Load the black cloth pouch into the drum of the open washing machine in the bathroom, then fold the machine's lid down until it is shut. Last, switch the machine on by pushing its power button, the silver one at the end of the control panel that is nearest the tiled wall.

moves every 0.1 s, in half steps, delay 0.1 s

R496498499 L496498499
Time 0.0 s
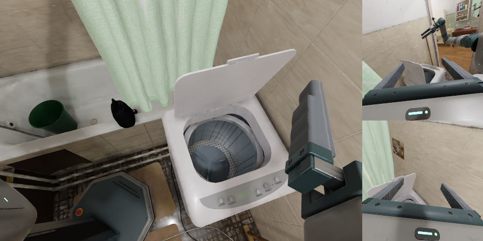C563 R554538272550533580586494449128e538585175 L424527357583524450446513417128e324582378

R492512508501496501500
R482534524501492504500
R470562544503486506500
R459586564503480508500
R449600576504474510500
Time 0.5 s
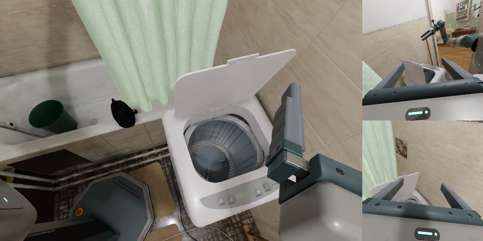C563 R552544277546534582588496453128e537589175 L424527357583524450446513417128e324582378

R441604585503472511500
R433602589503470511500
R429596593501470513500e487538507
R424586596500468511500e497516508
R418576599499468510500
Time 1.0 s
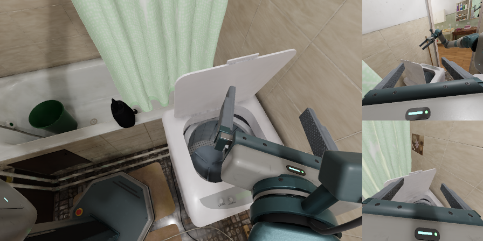C563 R540565295526535590596505471128e533603177 L424527357583524450446513417128e324582378

R411560600497468508500
R408540598496470507500
R415522585496476504500
R429508565496482501500e541400527
R443498548497486500500
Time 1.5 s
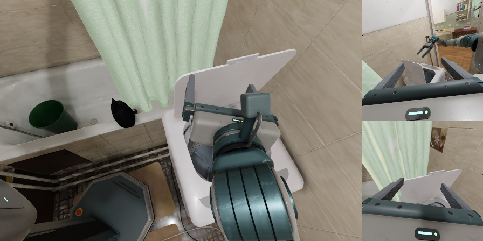C563 R523576315506539592599509490128e538595182 L424527357583524450446513417128e324582378

R450492538497488500500e524468555
R448486538496490499500e521522592 L497498497
R443484542493490499500e520546622
R431480549492488497500e514556656
R415476557490488496500e510540680
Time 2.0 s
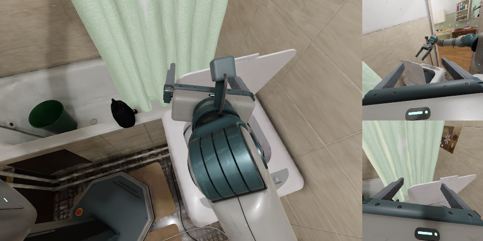C563 R512574324499542591600509497128e543589195 L424527357583524450446513417128e324582378

R398476562489488494500
R384484568486488492500
R377498569484488490500
R374520566483488492500
R377542561483490492500
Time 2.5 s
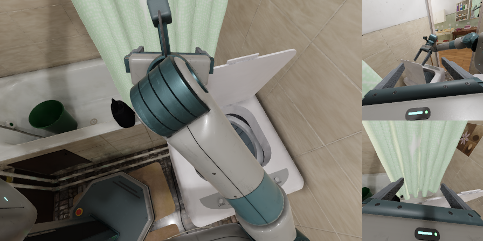C563 R491572338494550586600504505128e544594233 L424527357583524450446513417128e324582378

R383562555483490494500
R387578548484490496500
R395590542486490494500
R401602537487488496500
R408610532489488497500
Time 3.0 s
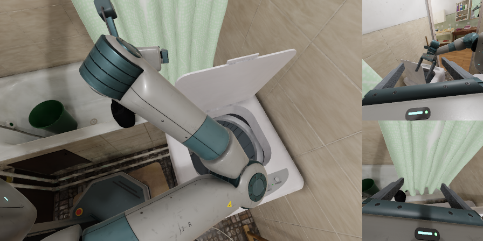C563 R468587349490560579599501512128e534597262 L424527357583524450446513417128e324582378

R412616528490488499500
R417620521492486497500
R421622517493486499500
R426626514494484497500e458576492
R429628511496484499500e460574480
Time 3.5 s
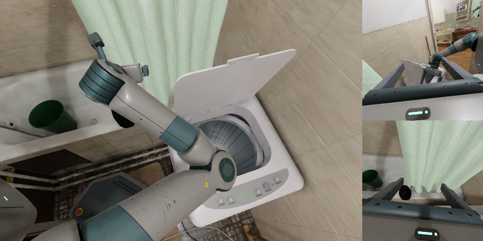C563 R451611355484566574598500521128e523612269 L424527357583524450446513417128e324582378

R435630506496484499500e465574470
R438632503497482500500e465574462
R441634500500482500500e462580453
R443636497500482500500e460580446
R446636494501480501500
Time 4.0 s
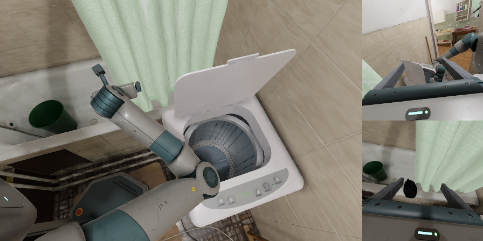C563 R438639357476568570595500532128e515628264 L424527357583524450446513417128e324582378

R449636491501480501500
R452638489504478501500
R456638487504478501500
R459638484504478501500e484534450
R463632483506478503500
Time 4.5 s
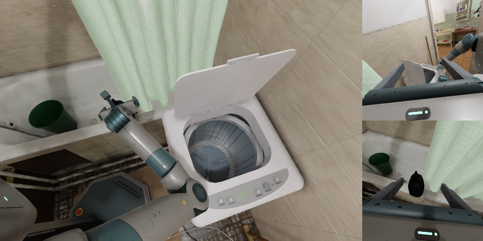C563 R427667356466567566589500546128e508641252 L424527357583524450446513417128e324582378

R469614483504480504500
R477588486503486503500
R487552490501492501500
hold
hold
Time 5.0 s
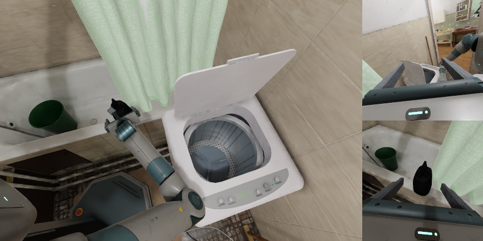C563 R422687353458565563583500556128e505645246 L424527357583524450446513417128e324582378

hold
hold
R500498497
hold
hold
R500496494
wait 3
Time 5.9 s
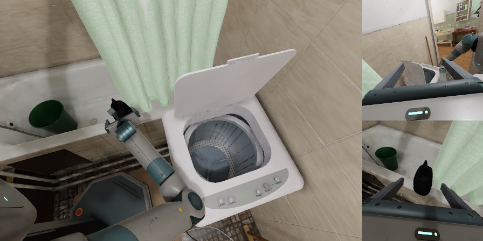C563 R422687353458565563583500556128e505646245 L424527357583524450446513417128e324582378

hold
R492522520
R483544542
R473560558
R467564564e452512557
R465562561
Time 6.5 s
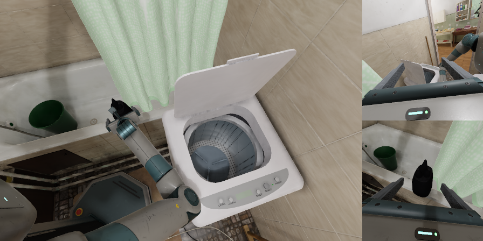C563 R420693358457565563583500556128e501647249 L424527357583524450446513417128e324582378

R462560558
R462556555
R465554552
R469546545
R475538537
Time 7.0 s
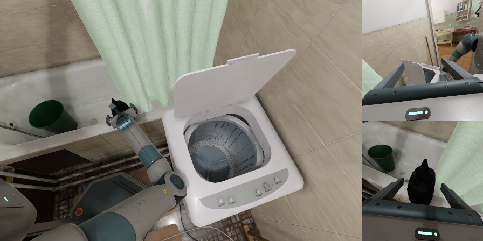C563 R412705371457565563583500556128e490650260 L424527357583524450446513417128e324582378

R484522521
R493510510
hold
R501500499500500500460
R500498497500500500460
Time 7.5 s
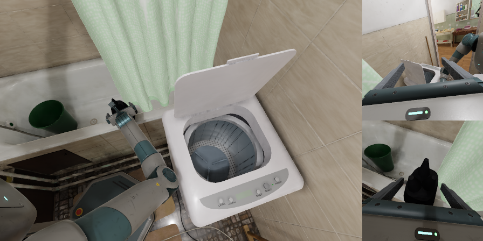C563 R409711376457565563583500556128e484650264 L424527357583524450446513417128e324582378

R500498497500500500460
R500498497500500500490
R500498497501500501490
R501498499501500501490
R501498499501500501490
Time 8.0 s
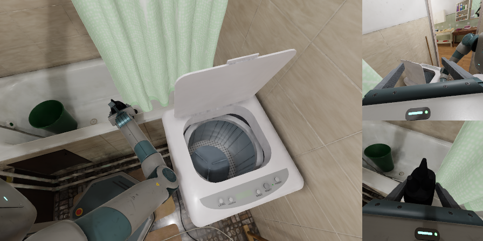C563 R409711376457565563583500556088e484650264 L424527357583524450446513417128e324582378

R501498499500500500490
R501498499500500500490
R501498499500500500490
R501498499500500500490
R501498499501500499490
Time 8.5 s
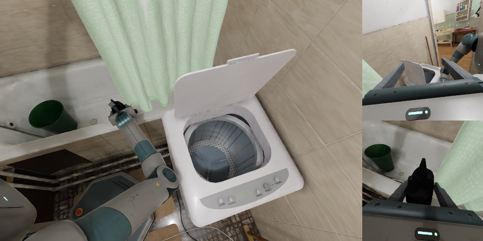C563 R409711376457565563583500556078e485650264 L424527357583524450446513417128e324582378

R500500497500500500490
R499504496500500500490
R499504496499500501490
R499504496499500501490
R499504496499500501490
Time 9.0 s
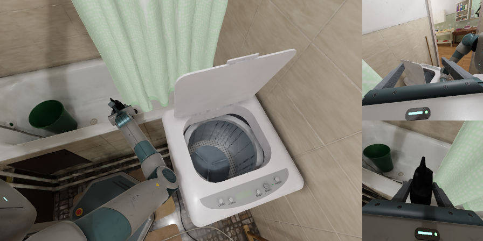C563 R409710376458564564583499556067e484651264 L424527357583524450446513417128e324582378

R500506494499500501490
R499506493497500503490
R499506493497500503490
R499502493497498503490
R500482492499498501490
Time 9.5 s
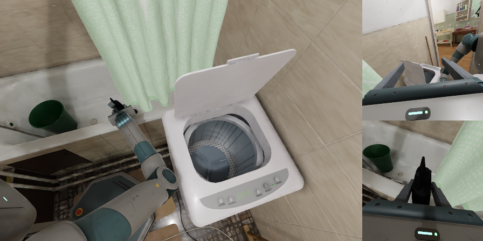C563 R409709376458564565583499556058e484651263 L424527357583524450446513417128e324582378

R501456487501494501490
R507426470508486500490e558472493
R517408452518478499490e588460480
R528414432525470497490e605452463
R534428418530466499490e612446453
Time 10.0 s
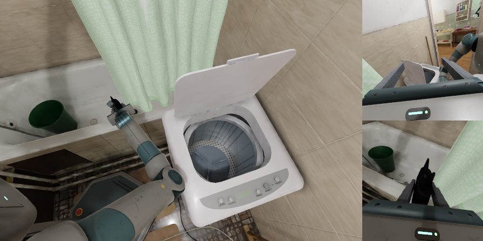C563 R410701373455561564580495560050e492648261 L424527357583524450446513417128e324582378

R540442410531464497490
R545448401531462497490
R550448394530462496490
R557444390528462494500
R559434387521466493500
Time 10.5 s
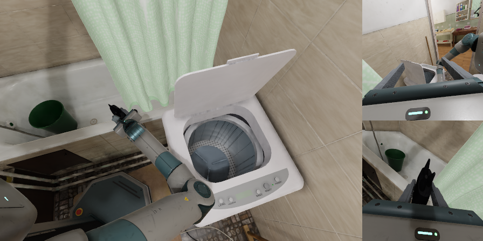C563 R419688355440550563562479575047e514636250 L424527357583524450446513417128e324582378

R562426390516470490500
R561414397507474487500e598352482
R558406405500480486500e589342487
R559400415493484484500e579336489
R562398421489488483500e568334486
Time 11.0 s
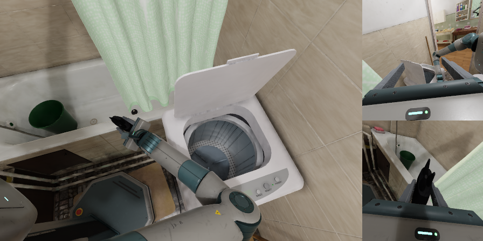C563 R431674334432549555545467583046e535611242 L424527357583524450446513417128e324582378

R569396428486494483500e557330480
R576396435483498483500e547326473
R585400443479502484500
R596408452477506483500
R607418460476512484500e518378431
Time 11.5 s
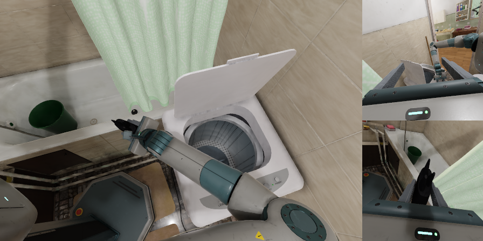C563 R447653320437562547538471588047e547578236 L424527357583524450446513417128e324582378

R616428466476516487500e511414412 Le503502500
R624440472476520490500
R633452480479522493500
R639466489480524494500
R643480496482526496500
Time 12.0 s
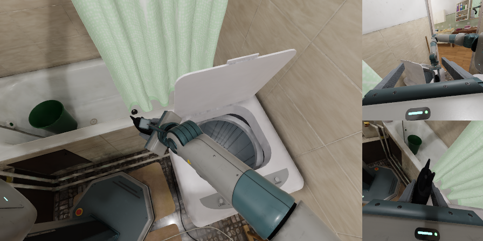C563 R471640314448574542546483587047e549560218 L424527357583524450446513417128e324582378

R644492503482528499500
R646502507486528500500e496500467
R644512511487530501500e497500480
R643520513489530503500e499500490
R641526517490530504500
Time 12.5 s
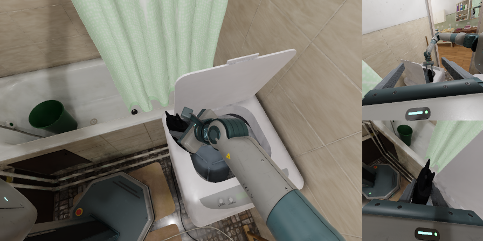C563 R500639314456579542561493579046e549559207 L424527357583524450446513417128e324582378

R637532518493528504500
R619532517496526504500
R596528514496522504500
R562518509
hold
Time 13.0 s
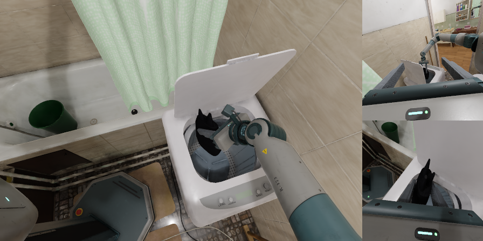C563 R527645318461580545575500566046e549561207 L425527357583524450446513417128e324582378

hold
hold
hold
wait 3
R494496500
hold
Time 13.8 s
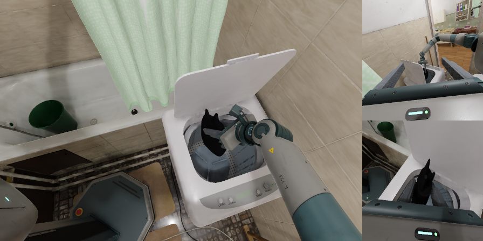C563 R531647319462580546577500564046e549562208 L424527357583524450446513417128e324582378

hold
hold
hold
R497504500 L497506497
R497518500e500518508 L497520497e503522500
R497536500e500538508 L496538499e503542500
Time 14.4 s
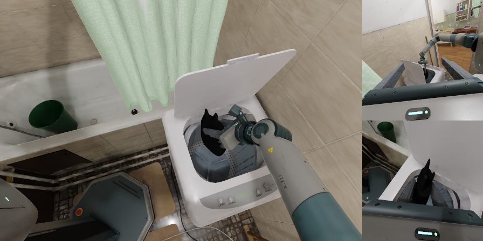C563 R530647319462580546577500564046e549562208 L424528357583524450446513417128e324582378

R497554497e501554507 L496556499e503558500
R499564499e500562508 L497566500e500568497
R499560499e500556508 L496562499e500562497
R499550499e500550508 L496552499e501554499
R496546499e501548507 L494548497e503550500
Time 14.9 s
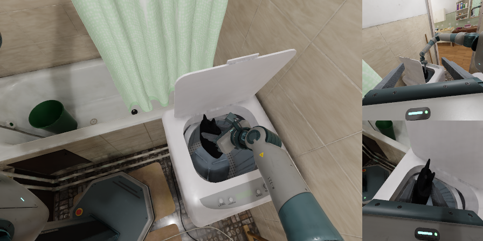C563 R531659319462580546577500564046e549571209 L424539357583524450446513417128e324593378

R496544499e500550506 L496548499e503550500
R496546499e500550506 L496548499e503550500
R499544499e500548506 L499546499e503548500
R499542499e500546506 L497542497e504546501
R499542499e500550506 L497544497e504548501
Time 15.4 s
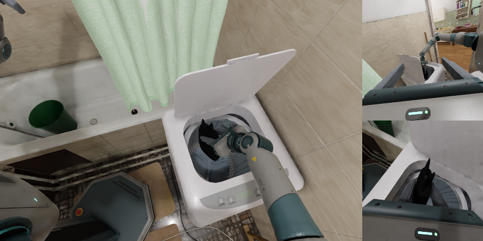C563 R530669319462580546577500564046e549581209 L424549357583524450446513417128e323603378

R499536499e500550503 L496538499e506546503
R497526497e497538503 L496528499e507536501
Le507518501
hold
R497498500
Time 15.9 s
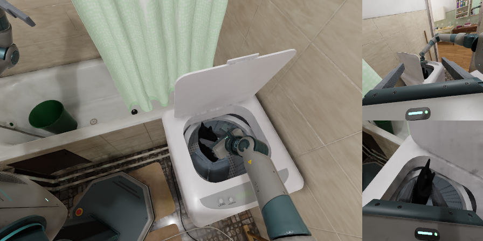C563 R530675319462580546577500564046e549590208 L424556357583524450446513417128e324610378

hold
hold
hold
R507516501496508496500
R517540506490516493500
R527568510484528490500
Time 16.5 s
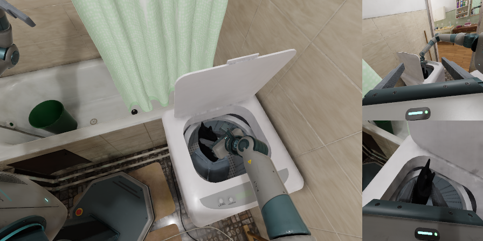C563 R531675319463581546578500563046e549590208 L424556357583524450446513417128e324610378

R534588514480534489500
R538598516479540487500e504516566 L497498500
R538602516479542487500
R535602513479544490500e497532574
R534602511480546492500e496538572
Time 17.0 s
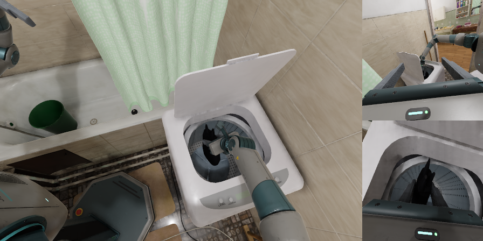C563 R538693322479589541590502543046e549592219 L424556357583524450446513417128e324611378

R530604510482546493500e493546572
R528604508483546494500e490556569
R525604508483546494500
R523604506483548497500
R521606504484548499500
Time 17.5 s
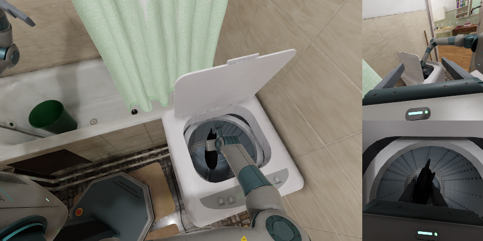C563 R544715324494594533599502512046e548601233 L424556357583524450446513417128e324610378

R518604504487548499500
R516604501489548500500
R513602501490548499500
R510602499492548500500
R507602499492550500500e459572564
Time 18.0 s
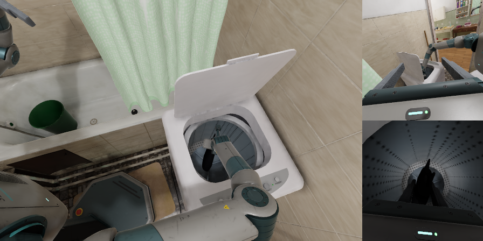C563 R548737325504597524598502478046e544613246 L424556357583524450446513417128e324610378

R506602497494550500500e455576562
R506600497496550499500
R503600494497548500500
R500596494499548499500
R499584493499542499500
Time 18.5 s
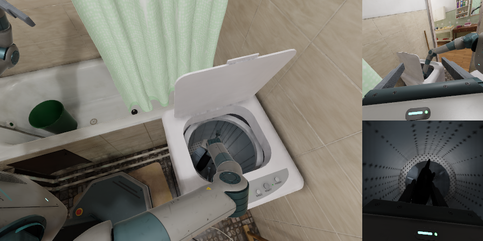C563 R550759325510598517584501446046e535629257 L424556357583524450446513417128e324610378

R499566496500534497540
R499540496501522499540
R497518497501510499540
R497504497500504500540
R499500499500500500540
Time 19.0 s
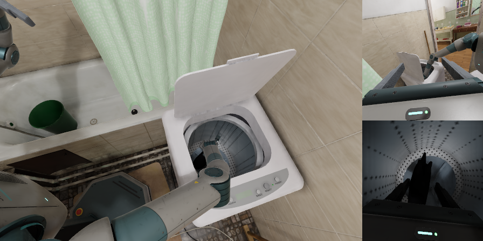C563 R550772325514598514570500429086e527640262 L424556357583524450446513417128e324610378

R499498499500500500540
hold
hold
R500496497
hold
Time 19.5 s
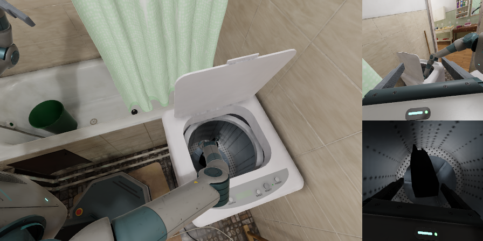C563 R550772325514598514570500429128e527640262 L424556357583524450446513417128e324610378

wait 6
R500496497
hold
hold
hold
R503470503501500499500
R508438506503500497500
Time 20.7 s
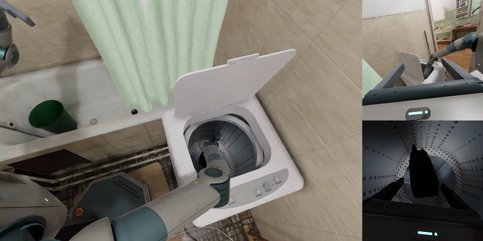C563 R550772324514598514570500429128e527640262 L424556357583524450446513417128e324610378

R514400511504500496500
R516374513504500496500e551406480
R520358514506500494500e552398473
R521352513506500494500e548398466
R521352513507500493500e541404465
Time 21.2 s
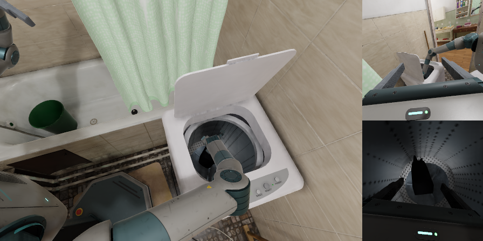C563 R554750327518597517570500429128e536625258 L424556357583524450446513417128e324610378

R521352516507500493500
R521352516508500492500
R521350516508500492500
R521350513510500490500e523424455
R521350513511502489500e518426456
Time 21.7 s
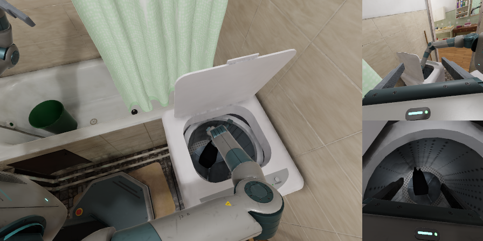C563 R559720330523594523570500429128e544606248 L424556357583524449446513417128e324610378

R521350513511502489500e514430460
R520350511513504487492e513436459
R520348511513504487500e508438458
R520348508514504486491e507444456
R520346508513504484500e504448462
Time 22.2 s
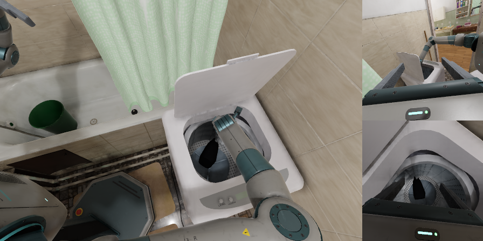C563 R563690333532590531569500427110e548591237 L424556357583524450446513417128e324610378

R518348504513506484492e503452460
R517348503514506483500e500452466
R517348500516506484491e499452465
R516346496514506483500
R514346492513508484492
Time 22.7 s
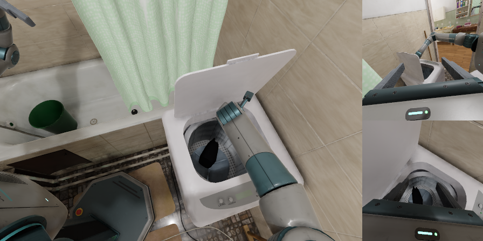C563 R567659334543582538566500425094e548580228 L424556357583524450446513417128e324611378

R511346489513508484500
R511348486513508487492e496464467
R508348483513508487500e494462472
R508348480511508489491e493460473
R504348479510508490500e490454482
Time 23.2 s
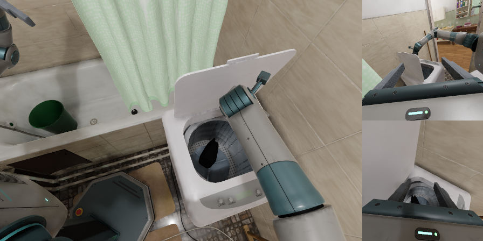C563 R570628332552574543562501422069e548573219 L424556357583524449446513417128e324610378

R501348479510508490490
R497348480508510492500
R493348482510510493488
R486348489510512493500e486448511
R479350496508512494500e482436521
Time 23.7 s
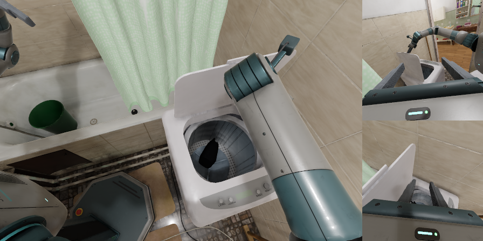C563 R570597328559567544557504418047e546564215 L424556357583524450446513417128e324610378

R465358513510514496500e476426544
R450368533511516497500e470420564
R434398558513520501500
R422434578514524506500
R422490583516524510500
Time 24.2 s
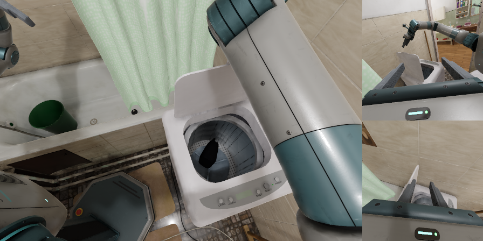C563 R562571334565563543548510413047e541550223 L424556357583524450446513417128e324610378

R432538576517522514500
R453572555514518517500
R469582537513514518500e500522548
R482580518510512516500
R489568508507508513500
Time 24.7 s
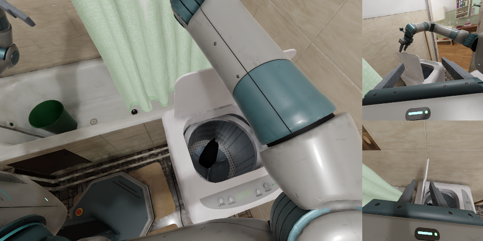C563 R551580347564566540533523408047e537547240 L424556357583524450446513417128e324610378

R493548501506506508500
R494524500503502506500
R496508499
hold
hold
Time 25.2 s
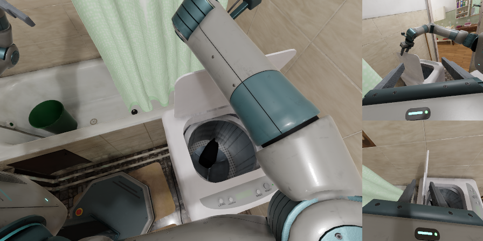C563 R550588348562568539529527408047e539550242 L424556357583524450446513417128e324610378

R506504477
R513510456503500500500
R520518429504500501500
R527526411506500503500
R531538395506500503500e528548395
R534550387506500503500e526558384
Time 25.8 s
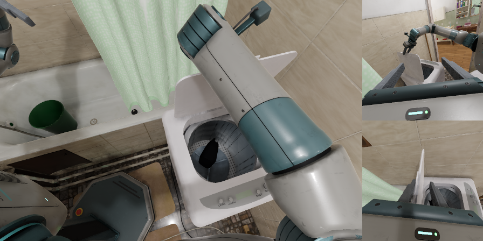C563 R552591339561568541529529409047e542555232 L424556357583524449446513417128e324610378

R534560384506500503500
R534566387508500503500
R531574393508500503500
R528582395508500503500
R527588402507500504500
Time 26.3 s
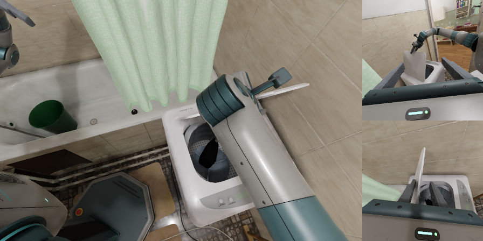C563 R560603316560566545529534411047e546569206 L424556357583524450446513417128e324610378

R525594407508500506507
R523600415511498508500
R521606422513498510506
R518612431513498510500
R517616438513498510507
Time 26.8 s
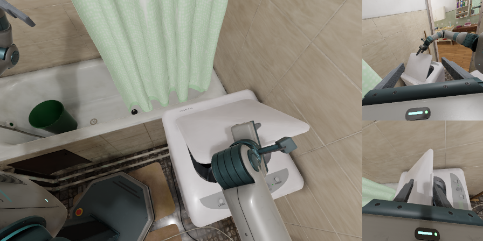C563 R566623298557566550528542413060e543588181 L424556357583524450446513417128e324610378

R513622448513498510500e458556418
R511622455514496508504e460546429
R507620465514496508500e467536448
R504614473511498508500e479524467
R500602480510498507500e487514482
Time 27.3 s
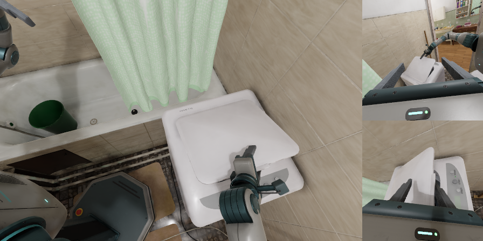C563 R569648287552564557526552419073e534599163 L424556357583524450446513417128e324610378

R499590484510498507500e494502492
R500572480508498506500e494496492
R503554475507498507500
R507534465506498506500
R510516459506498506500
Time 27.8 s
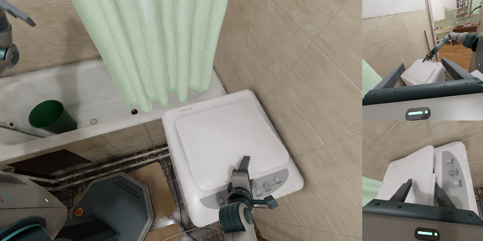C563 R570667283547562562525559423072e531601159 L424556357583524450446513417128e324611378

R513494453
R513480453
R510478465
hold
hold
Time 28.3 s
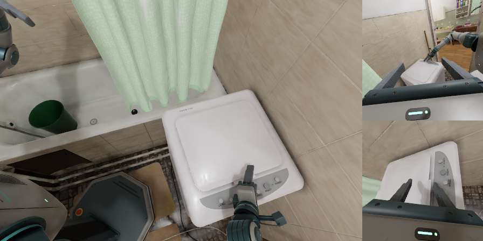C563 R573667275545562565524561425072e525601151 L424556357583524450446513417128e324610378

hold
hold
R497496497
R506490497497502494495
R524478499489502489500
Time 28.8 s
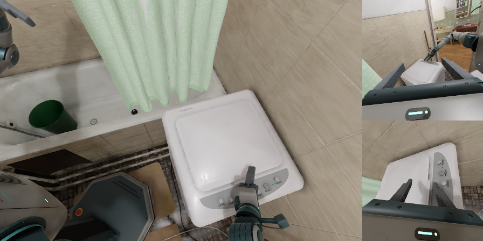C563 R574666274545562564524561425072e525601150 L424556357583524449446513417128e324611378

R544472501480502480467
R561474501472504475500
R568482500467504473470
R574490500466504475500
R572498499465504476494
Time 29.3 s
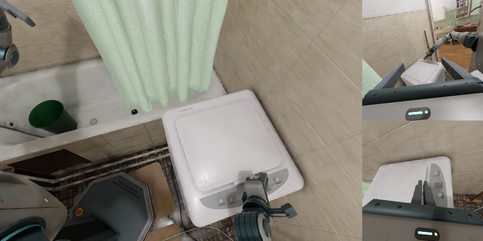C563 R584663274556564553530544416005e529599156 L424556357583524450446513417128e324610378

R574506497463504477500
R571518497460504480500
R569528499459502482500
R561542499460502483500
R549558496465502487500
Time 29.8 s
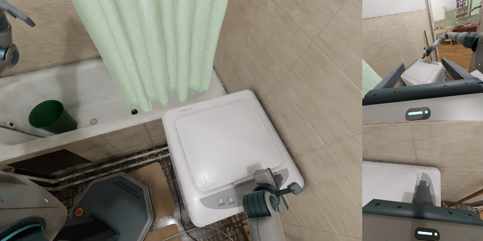C563 R599666274566567535533515407000e537595169 L424556357583524450446513417128e324610378

R534562497475502492500
R517554497484502496500
R504540499
R499530499
R497520497
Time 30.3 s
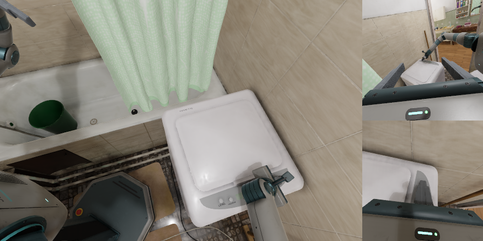C563 R605678274569568524533500405000e543595181 L424556357583524450446513417128e324610378

hold
hold
hold
hold
hold
R496482499
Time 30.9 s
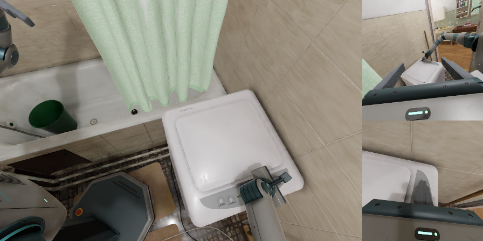C563 R605678274570567524533500405000e543595182 L424556357583524450446513417128e324611378

R494452497499500501530
R487408496
R480376494500500500540
R470360490500500500540
R466360492500498500540
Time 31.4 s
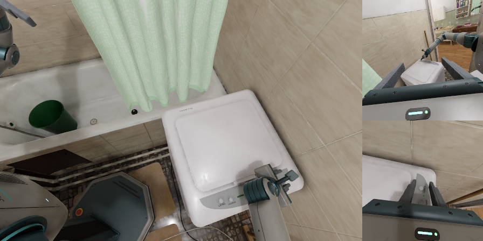C563 R604667273570568524532500405052e541594178 L425556357583524449446513417128e324610378

R466376492500500500540
R470398493500500500535
R479432493
hold
hold
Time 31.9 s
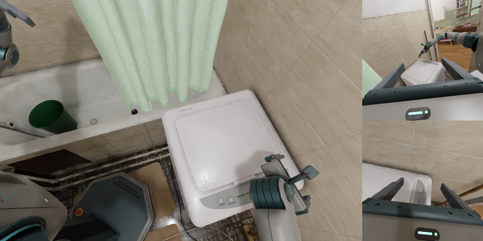C563 R598644272569568524533500406128e538593171 L424556357583524450446513417128e324610378

hold
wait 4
R496496501
hold
hold
hold
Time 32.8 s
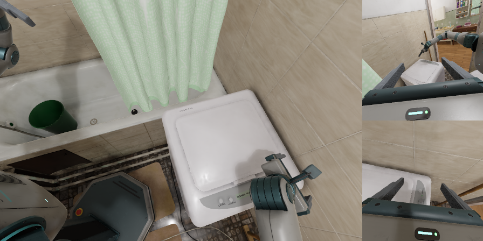C563 R598643272569568524533500405128e538593171 L424556357583524450446513417128e324610378

hold
hold
hold
hold
hold
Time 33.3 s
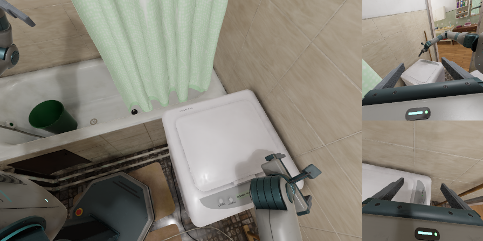C563 R598643272569568524533500405128e538593171 L424556357583524450446513417128e324610378

hold
hold
hold
hold
hold
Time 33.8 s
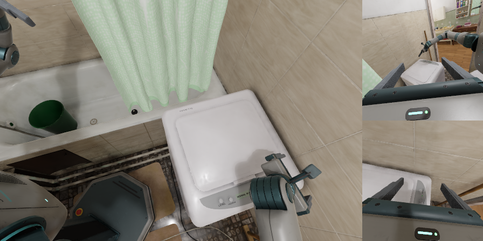C563 R598643272569568524533500405128e538593171 L424556357583524450446513417128e324610378

done
